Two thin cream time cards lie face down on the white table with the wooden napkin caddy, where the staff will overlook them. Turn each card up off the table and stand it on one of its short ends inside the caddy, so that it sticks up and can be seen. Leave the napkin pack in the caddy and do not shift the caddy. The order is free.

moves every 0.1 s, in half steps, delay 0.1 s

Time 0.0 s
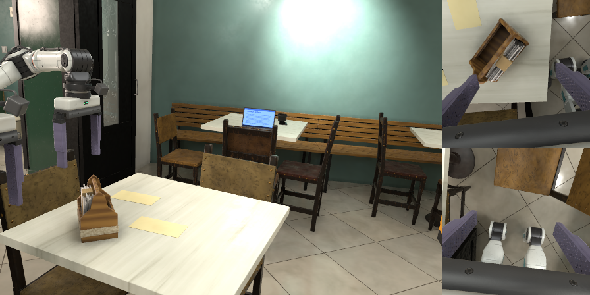C515 R404578390500600500470500405128e359522331 L410579485500600500470500404128e351518531

hold
R500496500 L500496500
R500484500e500484500 L500484500e500484500
R500468500e500468500 L500468500e500468500
R500456500e500458500 L500456500e500458500
R500448500e499454502 L500448500e499454497
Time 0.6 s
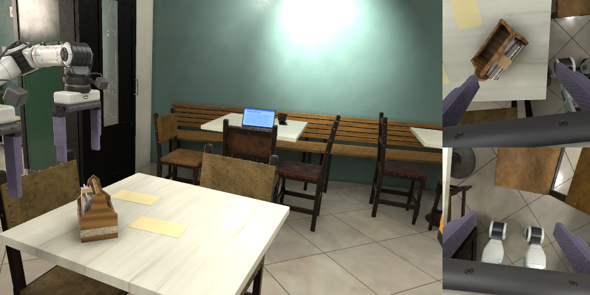C515 R404573390500600500470500405128e359518331 L410574485500600500470500404128e351515531

R500452500e499456502 L500452500e499454497
R500460500e500460500 L500460500e500460500
R500462500e500460500 L500460500e500460500
R500462500e500460500 L500462500e500460500
R500460500e500460500 L500462500e500460500
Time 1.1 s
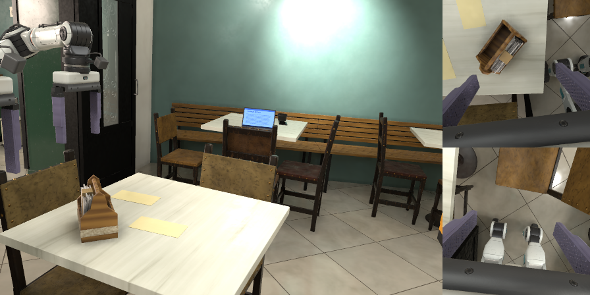C515 R404560390500600500470500405128e359507332 L410561485500600500470500405128e350503531

R500460500e500460500 L500460500e500460500
R500460500e500460500 L500460500e500460500
R500468500e501462498 L500466500e501464503
R500480500e501472496 L500480500e503474503
hold
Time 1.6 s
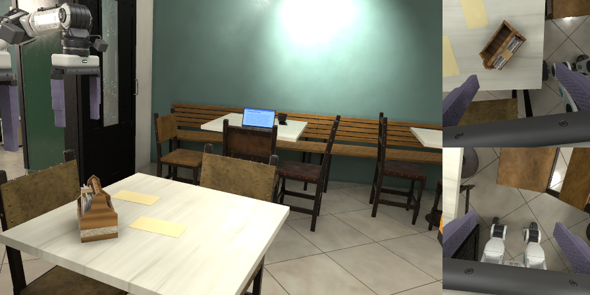C515 R404551390500600500470500405128e359496331 L410551485500600500470500404128e350492531

hold
R500500500
hold
hold
L508510509498500499472
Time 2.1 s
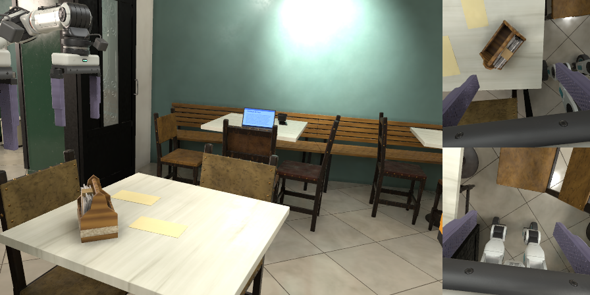C515 R404550390500600500470500405128e359494331 L410551485500600500470500404128e351491531

L514524522496500501500
L522544539491500501500
L529560557489498501500
L528572565487498500500
L525576568489500501500e488574521
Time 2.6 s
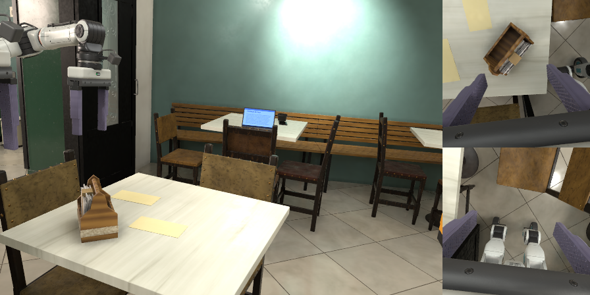C515 R404550390500600500470500405128e359494331 L415562495500600493471493405100e351502536

L521578569491500501500e484520509
L518578572494498500500
L513578574494500500500
L509578577496500501500
L506578576497500501500
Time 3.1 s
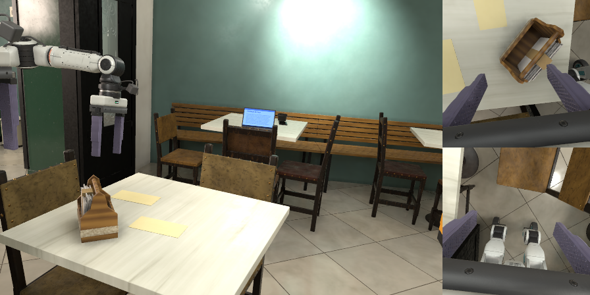C515 R404550390500600500470500405128e359494331 L420584514498599483471483406100e348511539

L502580575498500499500
L499580576500500500500
L497580577
L497580577504500501500
L495578576506500502500
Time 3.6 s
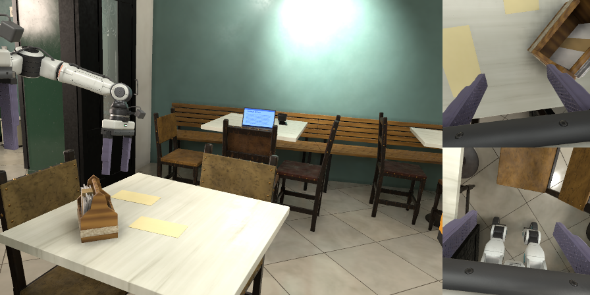C515 R404550390500600500470500405128e359494331 L420606535497598481471481406100e350517539

L494578578509500503500
L497576582514500503500
L502572579520502503500
L507562572525502502500
L510540550521502501500
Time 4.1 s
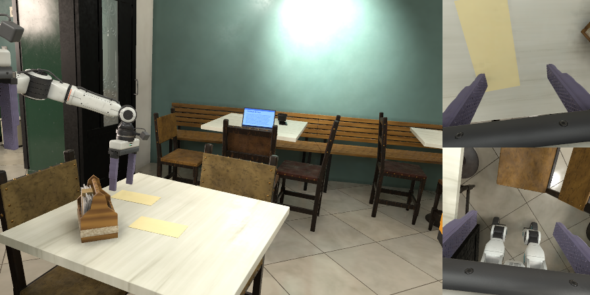C515 R404550390500600500470500405128e359494331 L420626556494600492470491405100e356534536

L512518527515502501500
L510506514511500499500
L505502504
hold
hold
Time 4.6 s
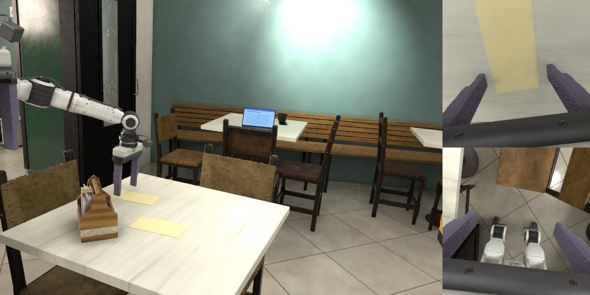C515 R404550390500600500470500405128e359494331 L421630562493600502470500405100e360540533

L501518503500500500495
L503536503
L504536501
L503524503
L500512500
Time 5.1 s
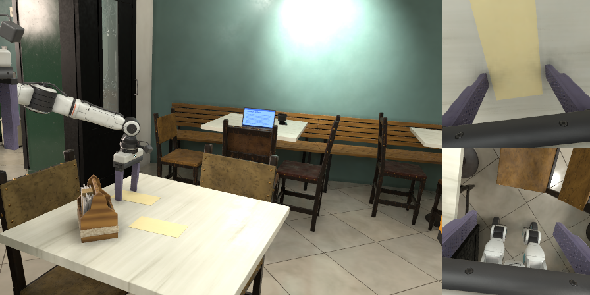C515 R404550390500600500470500405128e359494331 L422636562493600502470500405094e362544531

L500512500
hold
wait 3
L500506500499500502497
L500504500
L500502500500500500500
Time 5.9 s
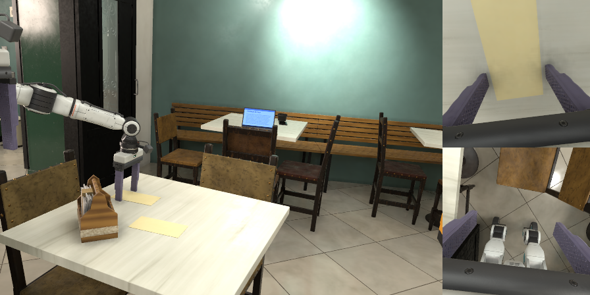C515 R403550390500600500470500405128e359494331 L422636562494600502470500405094e362545530

hold
hold
L500502500500500500497
hold
L500502500500500500497
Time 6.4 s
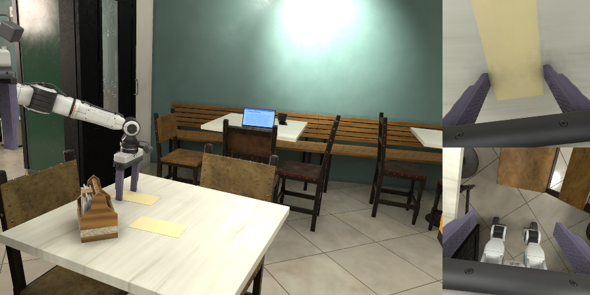C515 R404550390500600500470500405128e359494331 L422636562494600502470500405089e362545531

hold
L498502499500500500497
hold
L500502500499500502497
hold
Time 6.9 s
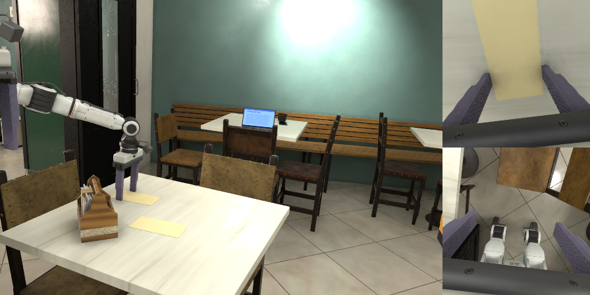C515 R404550390500600500470500405128e359494331 L422636562494600502470500405084e362544531

hold
L498508499498500493500
L498512499496500486500
L497510501494500481500
L498508499493500478500
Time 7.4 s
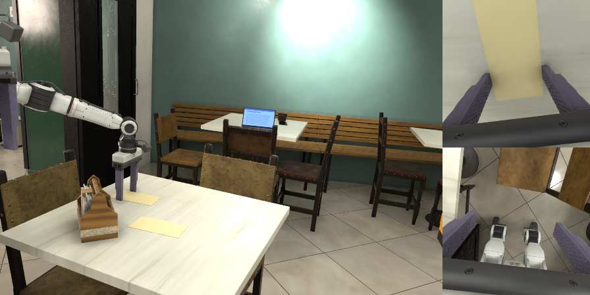C515 R403550390500600500470500405128e359494331 L422636562499600501470500405083e359543533

L498506499493500478500
L499504497493500478500
L499504497494500481500
L503502499495500484500
L517498500495498484500
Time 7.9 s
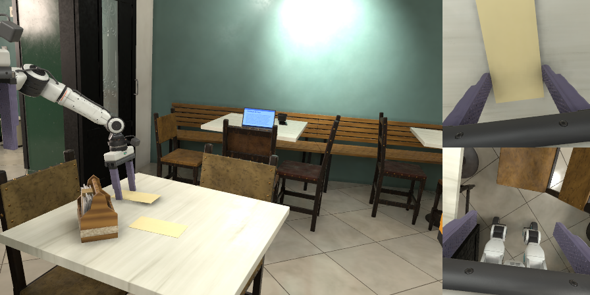C515 R403550390500600500470500405128e359494331 L422636563519598494470500405084e352530538

L539496498494498481500
L561494500493496477500
L581494498493494472500
L589496499492494468500
L590498497491492463500
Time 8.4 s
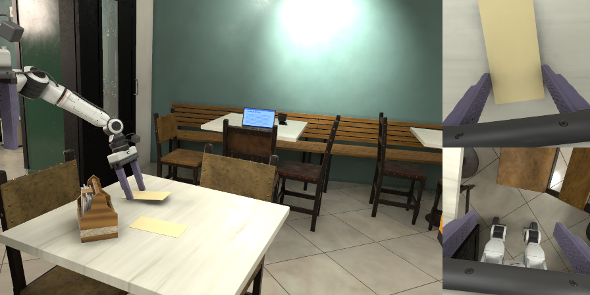C515 R403550390500600500470500405128e359494331 L434634562538592489473500404084e352535538

L584498497492492461500
L575496496492492461500
L565496497494492462500
L554498497494492462500
L544498496494492462500
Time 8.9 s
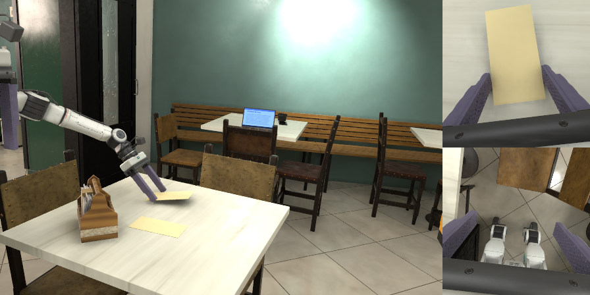C515 R404550390500600500470500405128e359494331 L456633561567573486479500402084e354552532

L534496495493492464500e496560469
L520494496495494471500e492546474
L510492497496496480500e489530482
L504492499499496489500
L503496499
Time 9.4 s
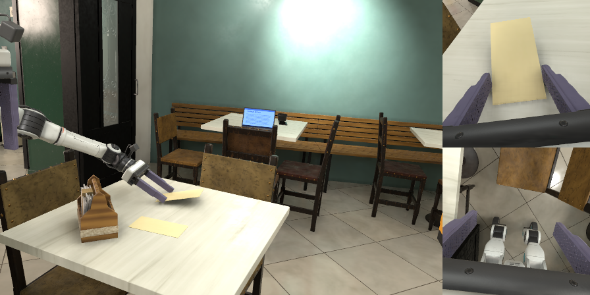C515 R404550390500600500470500405128e359494331 L463632560585550487485500401084e354565525

L502498501501500498500
hold
hold
L500496500499500504497
L503492499497500508500
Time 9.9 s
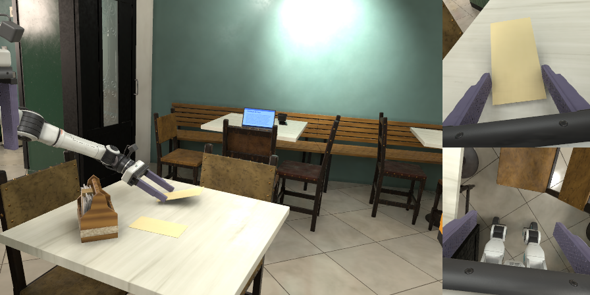C515 R404550390500600500470500405128e359494331 L463632560587548487485500401083e353566525

L503484497495502515500
L503478492494504523500
L498468489493502532500
L493464485492500535500
L488462481492500535500
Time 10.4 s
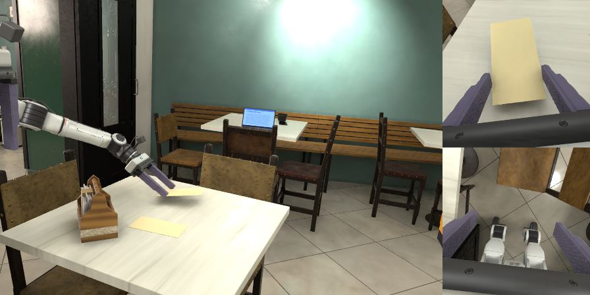C515 R404550390500600500470500405128e359494331 L464626558577562484485493401083e354556530

L485460476494500536500
L478460471495500539500
L475458468495498539500
L473456463496496537500
L469456460496496537500
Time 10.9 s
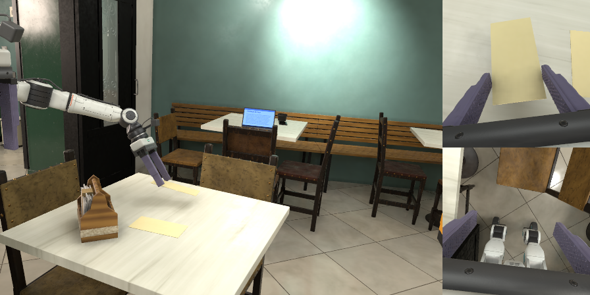C515 R404550390500600500470500405128e359494331 L459616551552584481490484402083e358541534

L465456454498494537500
L464456450498494535500
L461458447498494535500
L459460441498492537500
L456460438498490537500
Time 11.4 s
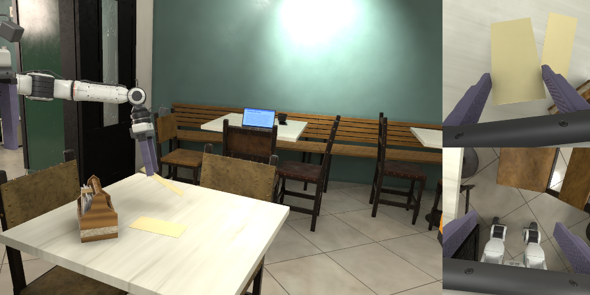C515 R404550390500600500470500405128e359494331 L450604539522596482501482402083e362536533

L454460436498490535500
L453464433498492535500
L451466432500490536500
L450468430500488536500
L450470430498488535500
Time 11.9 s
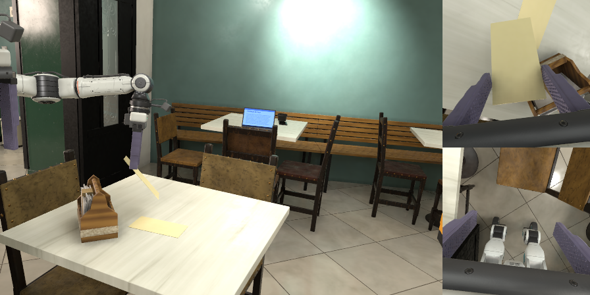C515 R404550390500600500470500405128e359494331 L437593523492598484517486403083e368536529

L451474432497488533500e522492486
L453478435496488530500e517478493
L456482443496488530500e515466494
L459488448497488528500e515468494
L467494455497490527500e511476491
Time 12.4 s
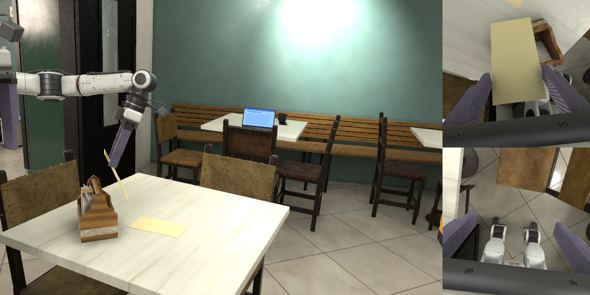C515 R404550390500600500470500405128e359494331 L424586506465592482532493405083e373533526

L474500464496492524500e515480488
L487512476495492520500e520492484
L498526489495494515500e519504481
L503540497495498513500e526508475
L508546503496500511500
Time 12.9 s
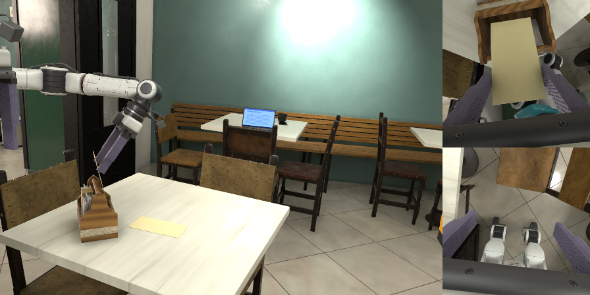C515 R404550390500600500470500405128e359494331 L418588498449583476540498408083e378529523

L508546503495500509500
L505544504496500507500
L505534504498500506500
L504524501499502504500
hold
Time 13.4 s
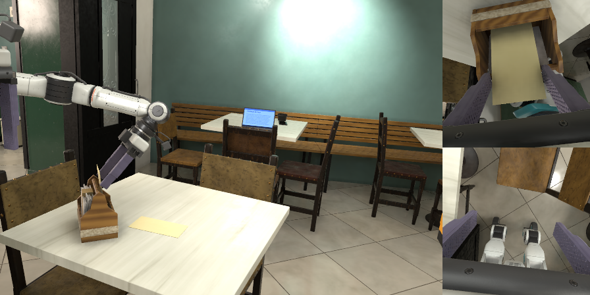C515 R404550390500600500470500405128e359494331 L420600499442577473541498409083e385534514

L502504501
hold
hold
L500500500500500500510
hold
hold
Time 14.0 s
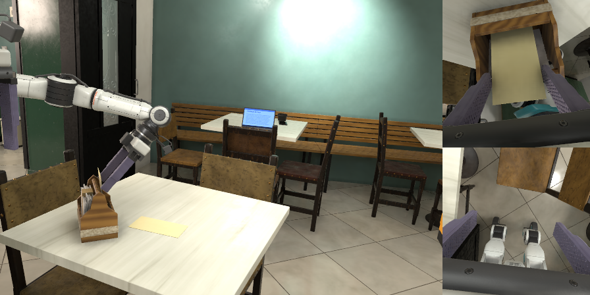C515 R404550390500600500470500405128e359494331 L420601499441576473540498408083e386535513

hold
L502500501
L512508502504500495500
L521518505506500489500
L525524508503508484500
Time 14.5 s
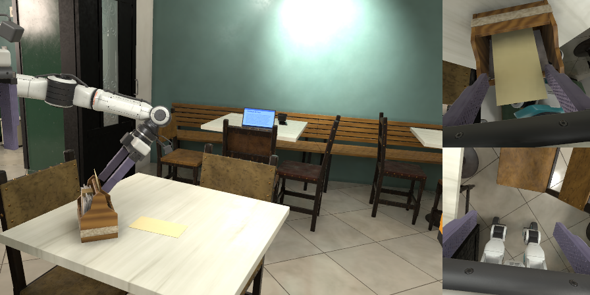C515 R404550390500600500470500405128e359494331 L421602499442577474540499408093e386535512

L528526512503518480500
L532530513501524477500
L535532514501526477506
L538534513501526477500
L540534514501526477500
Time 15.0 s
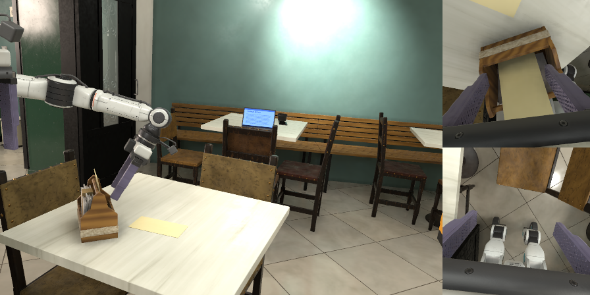C515 R404550390500600500470500405128e359494331 L429609502454587484524494403093e387536512

L540534514501524477500
L540536512501524477500
L543536511502526475500
L543536511504526476500
L542536512503526478500
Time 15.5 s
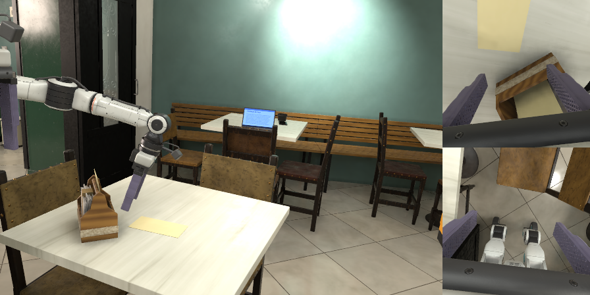C515 R404550390500600500470500405128e359494331 L440619505470595494498493400099e387537511

L541538510501526477500
L540536507501524477500e496500507
L532532507503520480500e495500509
L524522504503516486500
L514514503501510490500
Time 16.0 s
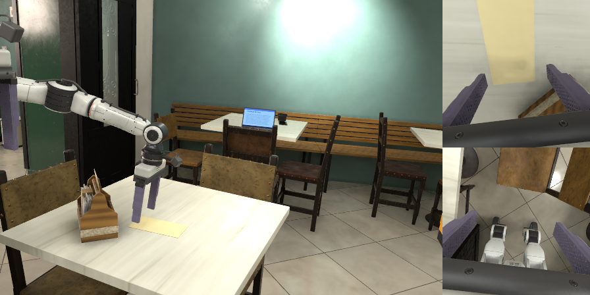C515 R404550390500600500470500405128e359494331 L450629508489599501475498403099e386539511

hold
L502502501
hold
hold
L500516500500500500497
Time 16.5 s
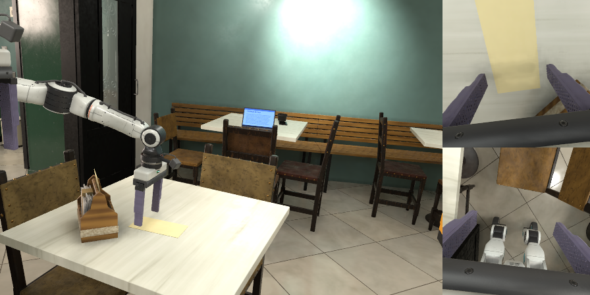C515 R404550390500600500470500405128e359494331 L452631508494600502470500404099e386540512

L502528501
L502528501
L501520498
L500510500
L500504500
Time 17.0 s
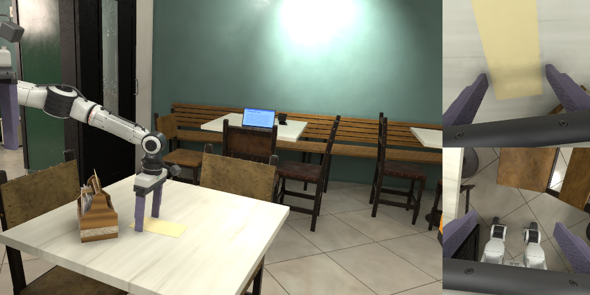C515 R404550390500600500470500405128e359494331 L453636508493600502470500404096e387542510

hold
L500504500500500500497
hold
L500504500500500500497
hold
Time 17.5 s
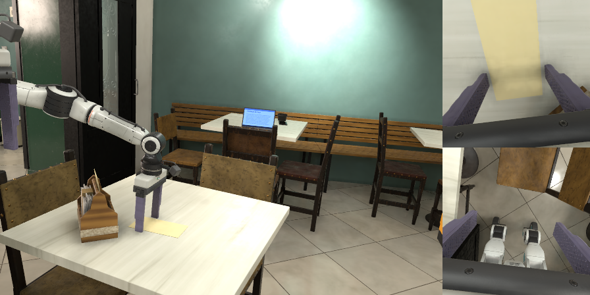C515 R403550390500600500470500405128e359494331 L453636508494600502471500404093e387542510

L500504500499500502497
hold
L498504499500500500497
hold
L498504499500500500497
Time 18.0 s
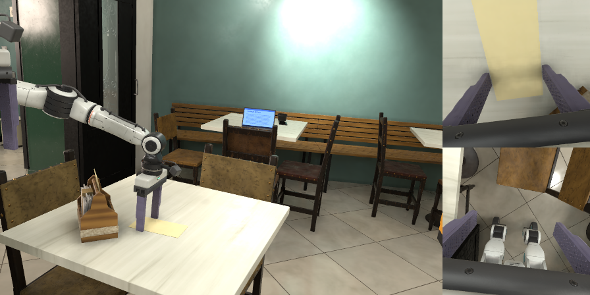C515 R403550390500600500470500405128e359494331 L453636508494600502471500404084e387542510

hold
hold
hold
L499508502499500496500
L499510502498500489500
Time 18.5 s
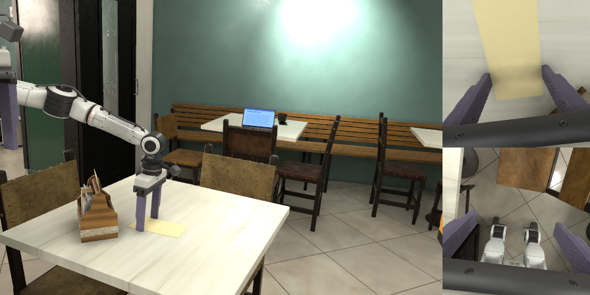C515 R403550390500600500470500405128e359494331 L453636508495600502471500404083e387542510

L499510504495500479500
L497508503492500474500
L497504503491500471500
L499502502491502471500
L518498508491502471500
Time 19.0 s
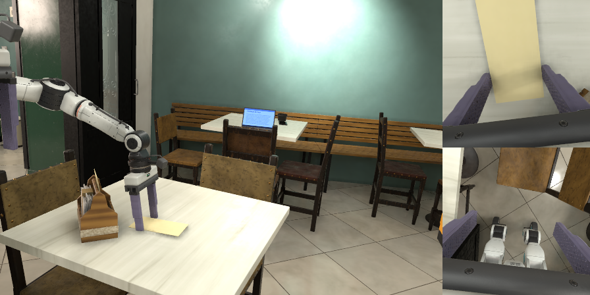C515 R403550390500600500470500405128e359494331 L453636508517598495471500404084e376539523

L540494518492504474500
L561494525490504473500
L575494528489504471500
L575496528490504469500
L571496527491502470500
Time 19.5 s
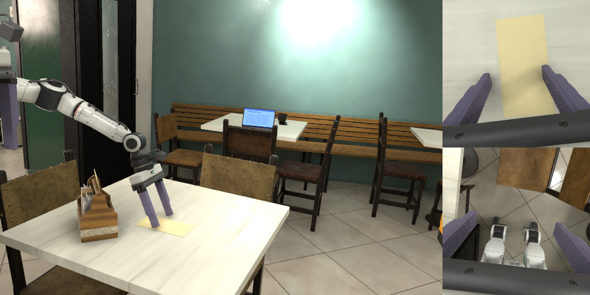C515 R403550390500600500470500405128e359494331 L467634513541590485467499406084e372540526

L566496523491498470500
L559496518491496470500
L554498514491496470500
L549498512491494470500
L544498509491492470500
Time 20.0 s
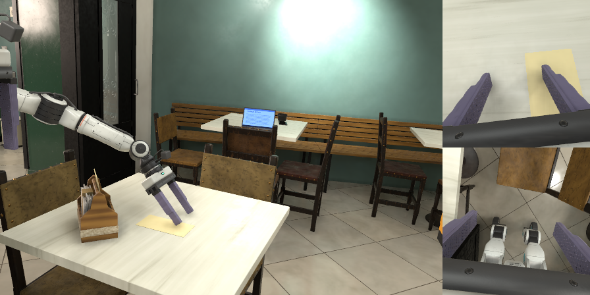C515 R404550390500600500470500405128e359494331 L484634518564574478469500405084e374550520

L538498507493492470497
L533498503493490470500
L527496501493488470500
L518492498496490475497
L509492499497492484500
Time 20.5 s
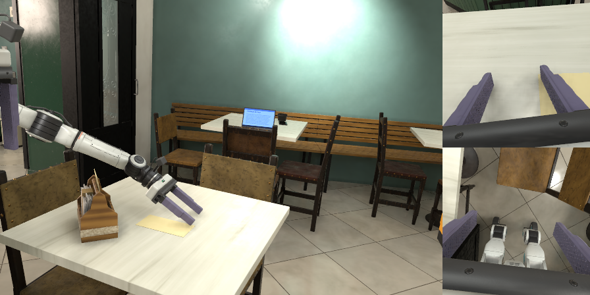C515 R404550390500600500470500405128e359494331 L492633519583553480477500403075e372563514

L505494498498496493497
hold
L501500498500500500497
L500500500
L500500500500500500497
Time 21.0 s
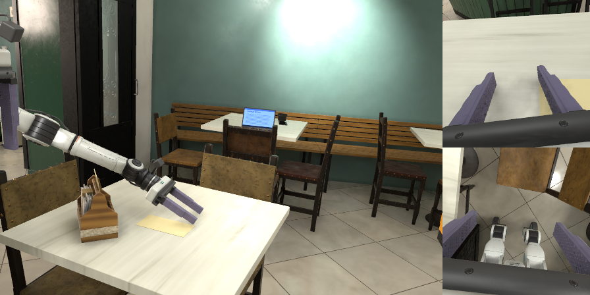C515 R404550390500600500470500405128e359494331 L493632519586548482480500402070e370566513

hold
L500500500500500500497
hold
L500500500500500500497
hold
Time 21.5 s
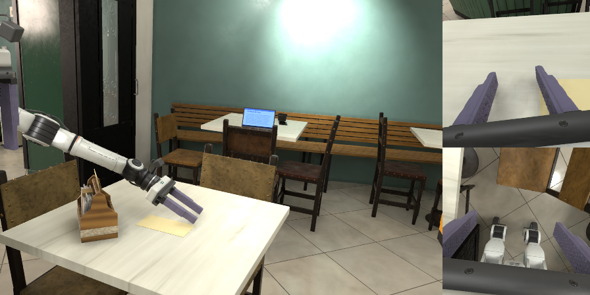C515 R404550390500600500470500405128e359494331 L493632519586548482480500402060e370566513

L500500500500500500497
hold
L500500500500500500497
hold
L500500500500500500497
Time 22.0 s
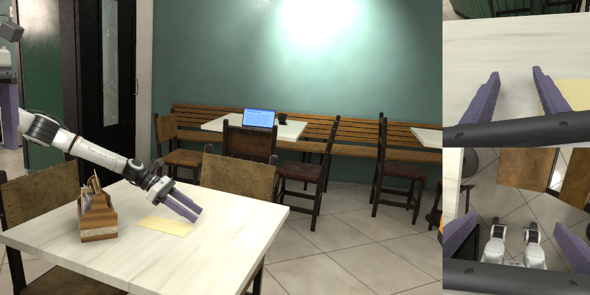C515 R404550390500600500470500405128e359494331 L493632519586548482480500402055e370566513

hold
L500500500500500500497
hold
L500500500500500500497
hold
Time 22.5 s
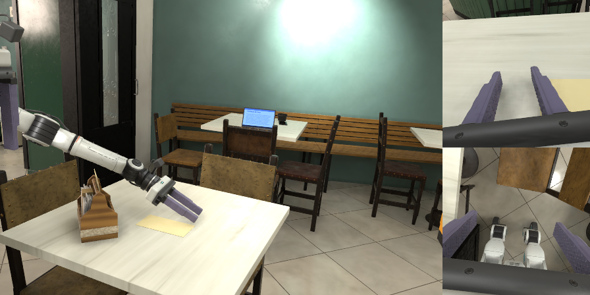C515 R404550390500600500470500405128e359494331 L493632519586548482480500402045e370566513

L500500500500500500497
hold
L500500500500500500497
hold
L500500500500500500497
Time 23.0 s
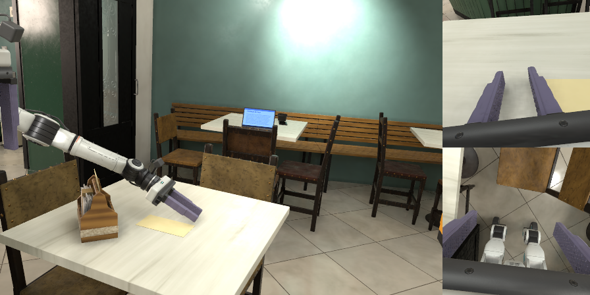C515 R404550390500600500470500405128e359494331 L493632519586548482480500402040e370566513

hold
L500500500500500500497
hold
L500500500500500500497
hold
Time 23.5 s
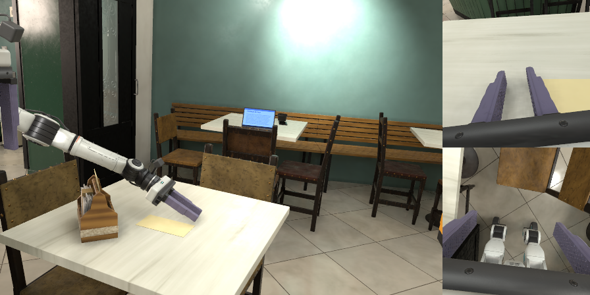C515 R404550390500600500470500405128e359494331 L493632519586548482480500402031e370566513

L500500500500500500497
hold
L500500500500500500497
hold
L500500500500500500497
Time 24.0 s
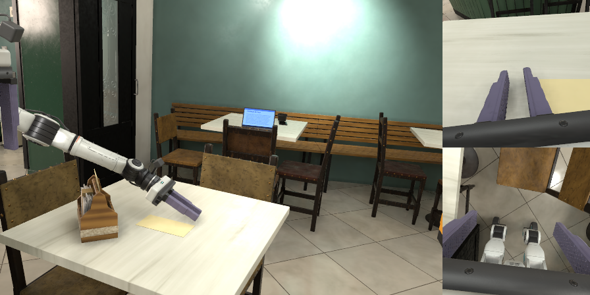C515 R404550390500600500470500405128e359494331 L493632519586548482480500402025e370566513

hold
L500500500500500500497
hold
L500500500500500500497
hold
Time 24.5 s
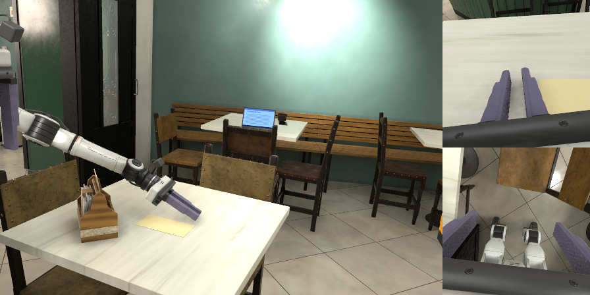C515 R404550390500600500470500405128e359494331 L493632519586548482480500402016e370566513

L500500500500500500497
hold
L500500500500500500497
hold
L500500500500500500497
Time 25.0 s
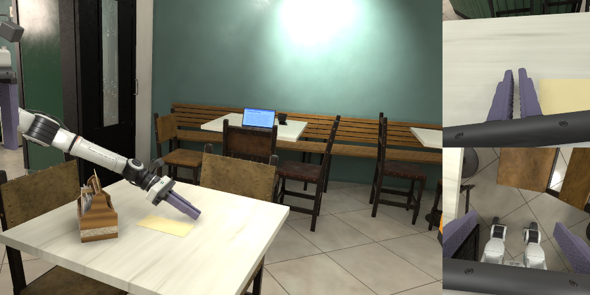C515 R404550390500600500470500405128e359494331 L493632519586548482480500402010e370566513

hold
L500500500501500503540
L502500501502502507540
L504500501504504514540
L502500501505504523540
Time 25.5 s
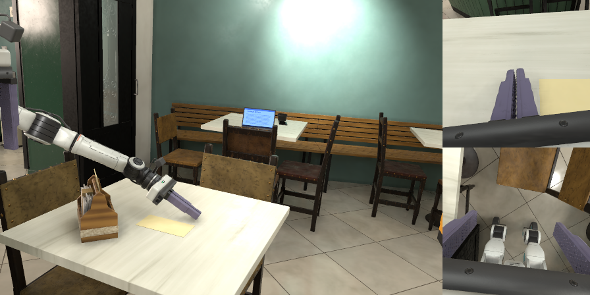C515 R404550390500600500470500405128e359494331 L494632519584551482479500402008e371565513

L497498501507504530540
L489498502508504532540
L483498500507506534540
L475496498509506535540
L471496492509504535540
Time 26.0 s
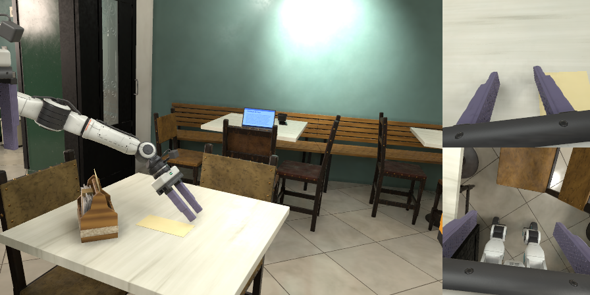C515 R404550390500600500470500405128e359494331 L491631519565574483474500403068e379553513

L467496493509504535521
L462496489509504535500
L458494488509504535500
L453494488509504535500
L450496485509504535500
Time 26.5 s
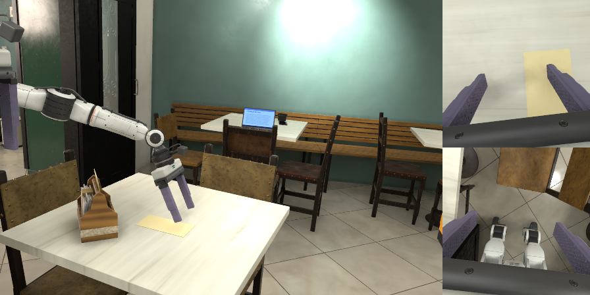C515 R404550390500600500470500405128e359494331 L481630517538592489471500404100e385545511

L446496484509504535500
L443496482511504536500
L441500482511504536500e517484476
L441504482510502533500
L446506484507502528500
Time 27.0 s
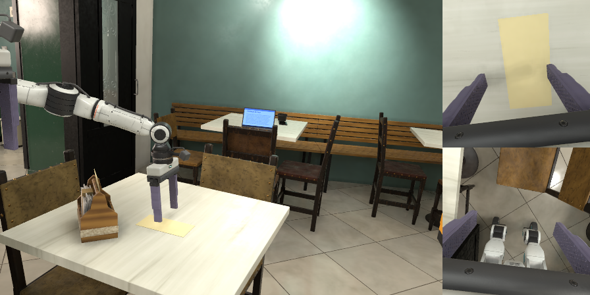C515 R404550390500600500470500405128e359494331 L466629513507600498467500405100e389541507

L458508488505502521500
L473506493504500512500
L489504496
L496502499501500503500
hold
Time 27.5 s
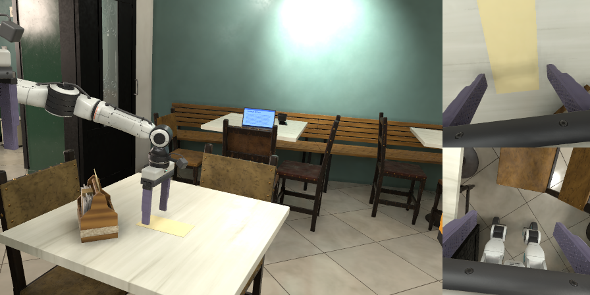C515 R404550390500600500470500405128e359494331 L458631511494600502467500406100e391540505

hold
L496516505500504500497
L494530506500506500500
L496528505
L499518502
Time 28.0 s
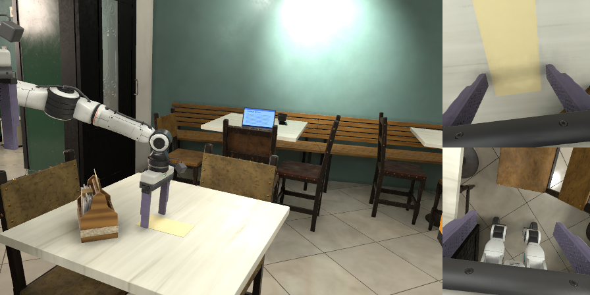C515 R404550390500600500470500405128e359494331 L457635511493600503464500407097e391542503

L500510500
hold
hold
L500504500500500500497
hold
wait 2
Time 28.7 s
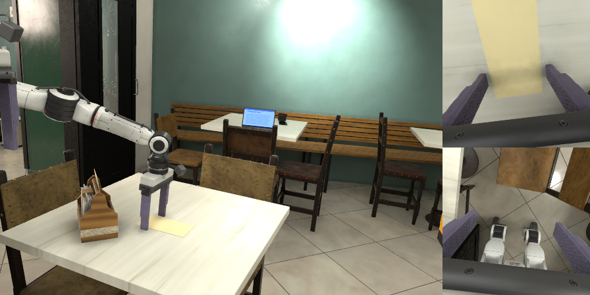C515 R403550390500600500470500405128e359494331 L457636511494600502464500407096e391543503

L500504500500500500497
hold
L500504500500500500497
hold
L500504500500500500497
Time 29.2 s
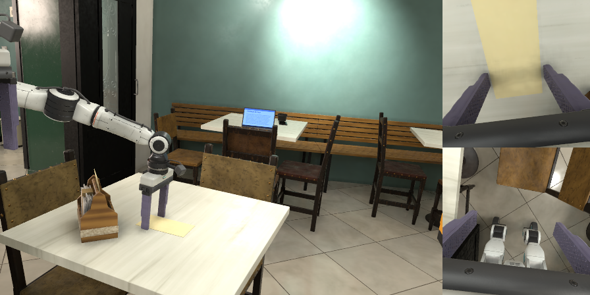C515 R403550390500600500470500405128e359494331 L457636511494600502464500407089e391543503

hold
L500504500500500500497
hold
L500504500499500502497
hold
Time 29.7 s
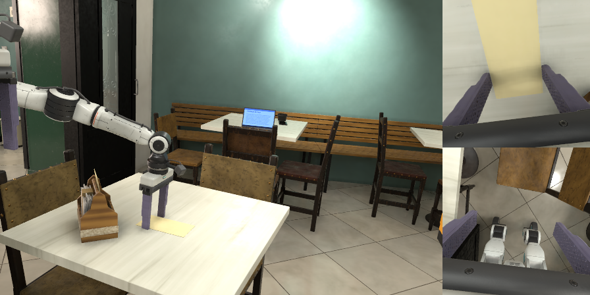C515 R403550390500600500470500405128e359494331 L457636511494600502464500407084e391543503

hold
hold
L497508501499502496500
L497512501497502490500
L497512503493500483500
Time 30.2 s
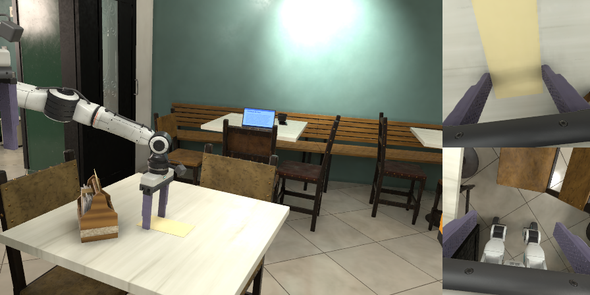C515 R403550390500600500470500405128e359494331 L457636511495600502464500407083e390543504

L497510501491500478500
L497506503489500475500
L497504501490500473500
L505500504489500475500
L516496508491500478500
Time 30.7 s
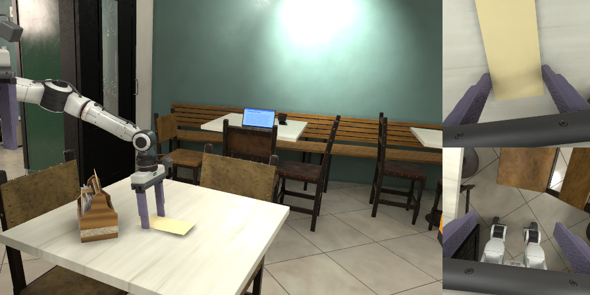C515 R403550390500600500470500405128e359494331 L457636511516598494464500407084e378540521

L542496512490502473500
L566496516488502468500
L575496522488500468500e509520486
L578496520488498466500e515526480
L574494517488496466500
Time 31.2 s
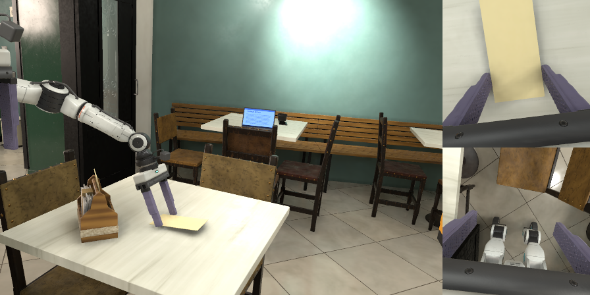C515 R403550390500600500470500405128e359494331 L470635515540590483463499407084e375542523

L567496515488494466500
L559498512490492467500
L554498508490490467500
L549498504490488467500
L541498504492486468500
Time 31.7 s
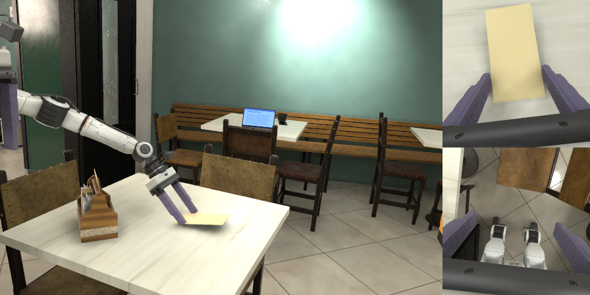C515 R404550390500600500470500405128e359494331 L487633518566572477468499405084e377553516

L534498501493486470500
L528496499495486473500
L520492496495488477500
L513490498498490482500
hold
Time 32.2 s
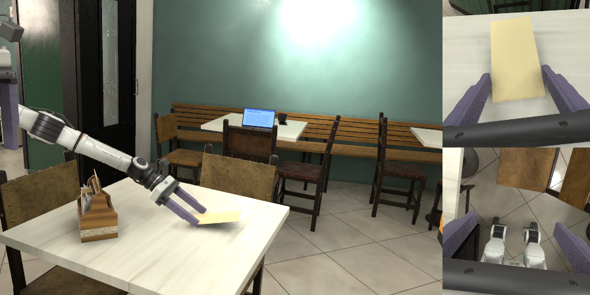C515 R404550390500600500470500405128e359494331 L496632518584551483480500402084e375564510

L502498501499498496500
hold
L501500498
L503498499500500500497
L502500501499500504500
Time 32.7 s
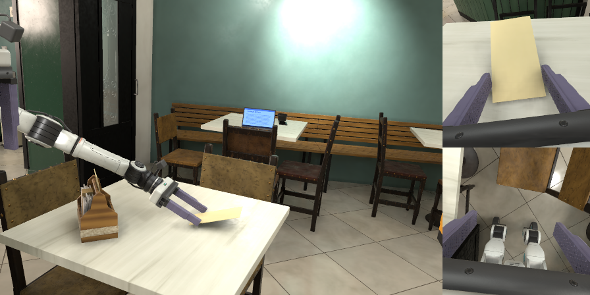C515 R404550390500600500470500405128e359494331 L497632518587547485483500402083e374566509

L504500501497502509500e515490493
L503498503494502517500
L501494503493500525500
L494488504494500530500
L487484502493500532500
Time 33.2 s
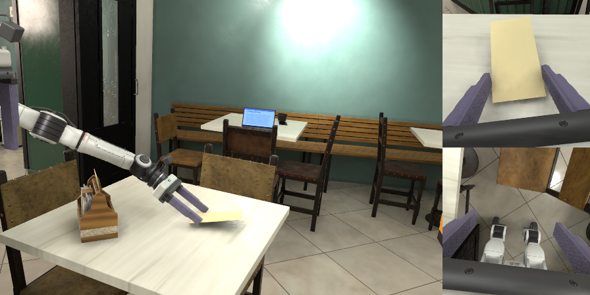C515 R404550390500600500470500405128e359494331 L497631518581556482482494402083e379561508

L477478499493498532500
L470474496495496534500
L462470493496496537500
L457464489496496537500
L450462487496494537500
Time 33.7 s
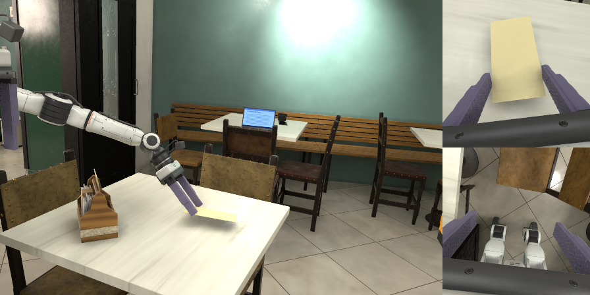C515 R404550390500600500470500405128e359494331 L491625518560577481487485402083e381548514

L444460485496494537500
L441456482496494537500
L439454479498492537500
L436454476498492535500
L434454475498492535500
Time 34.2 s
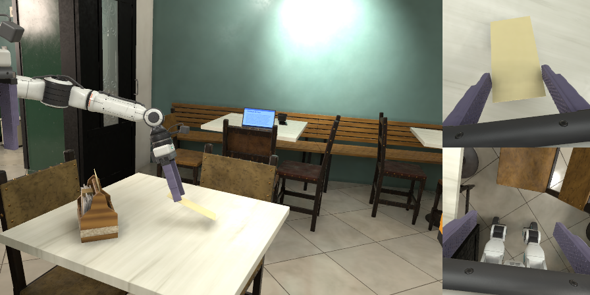C515 R404550390500600500470500405128e359494331 L476614514533593482500481402083e380536519

L431452474498492535500
L429452471498490537500
L428454471498490537500
L426456468498490535500
L426456468497490535500
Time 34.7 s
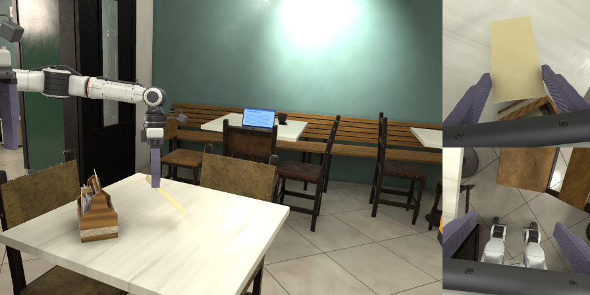C515 R404550390500600500470500405128e359494331 L457601508503599484515484403083e380530521

L424456468496488537500e505478498
L423460467496488537500e503482499
L424462468497488535500
L424466468497488535500
L428470469497488535500
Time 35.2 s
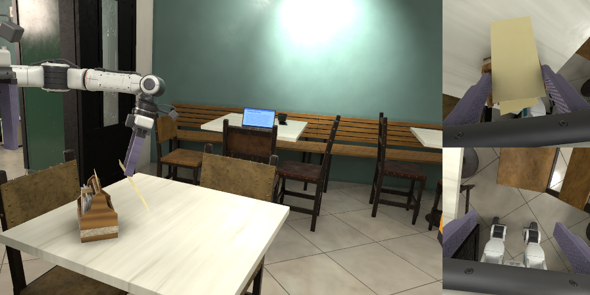C515 R404550390500600500470500405128e359495331 L436590501474595482531491405083e379526522

L438480472496488530500
L451490477495490526500
L468506487495494521500
L486522493494498517500
L499538497495498513500
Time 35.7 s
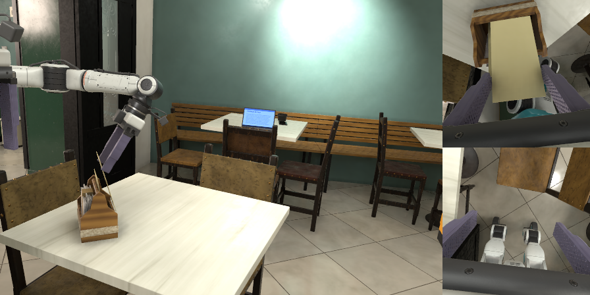C515 R403550390500600500470500405128e359494331 L421586496453585477542498409083e379527522

L506546500496500511500
L508546503495500509500
L508542503496500507500
L507534504498500506500
L505524504
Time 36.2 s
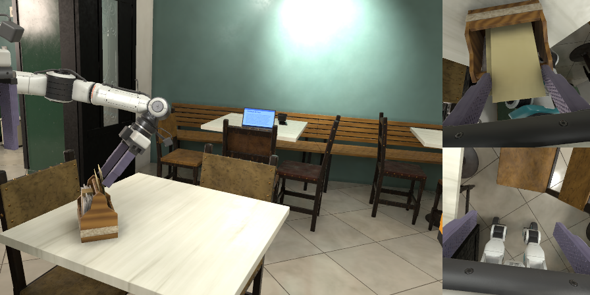C515 R404550390500600500470500405128e359494331 L422598496444578472543498410083e386533514

L502512501
hold
hold
hold
hold
L500500500500500500510
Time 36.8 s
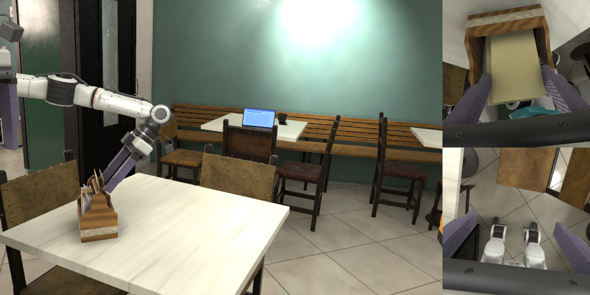C515 R404550390500600500470500405128e359494331 L423601496443577473542499409083e387534511

hold
hold
hold
hold
hold
L502502501
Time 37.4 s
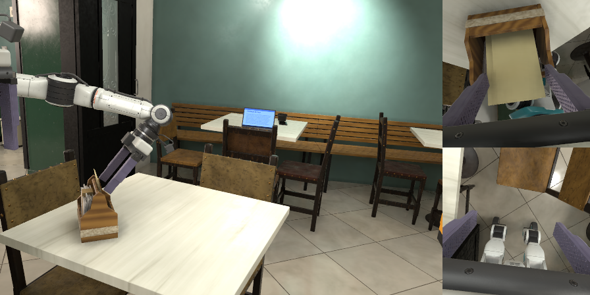C515 R404550390500600500470500405128e359494331 L423601496443577473542499409093e387534511

L511508504502500494500
L525518508506500487500
L540526518509500480500
L550530526511500474534
L555526532514500471500
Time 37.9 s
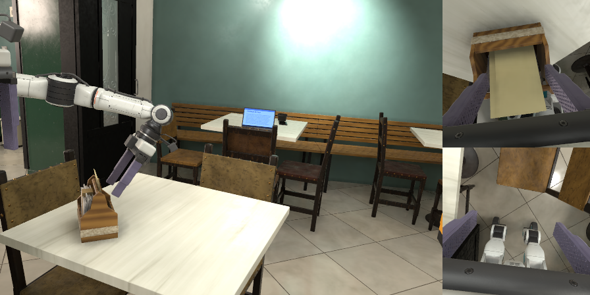C515 R404550390500600500470500405128e359494331 L429605499452584476542499409093e388535511

L552518533514500473500
L540510526509500480500e496486507
L524506517506500487500
L510502508503500492500
hold
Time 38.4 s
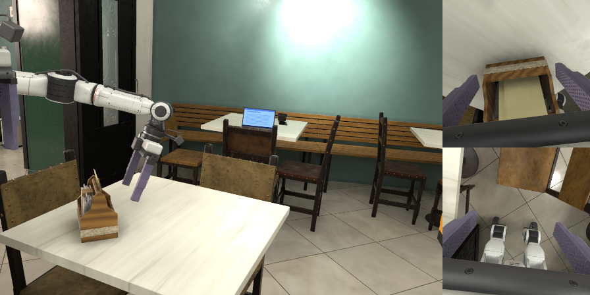C515 R404550390500600500470500405128e359494331 L439609505468593484542499409127e387532512

L500500500
hold
hold
hold
hold
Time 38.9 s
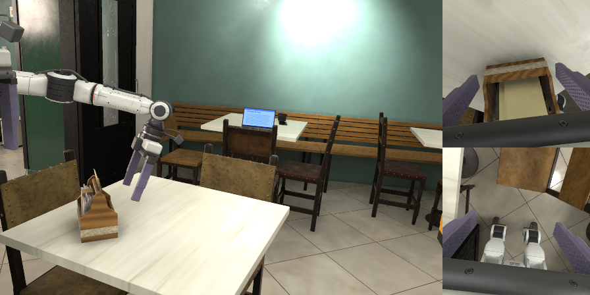C515 R404550390500600500470500405128e359494331 L439609505469594484542498409127e386532513

hold
hold
hold
hold
hold
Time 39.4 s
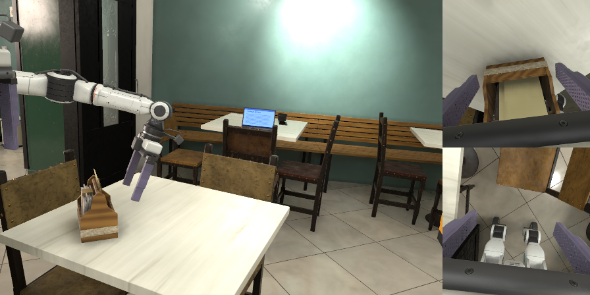C515 R404550390500600500470500405128e359494331 L439609505469594484542498409127e386532513

done
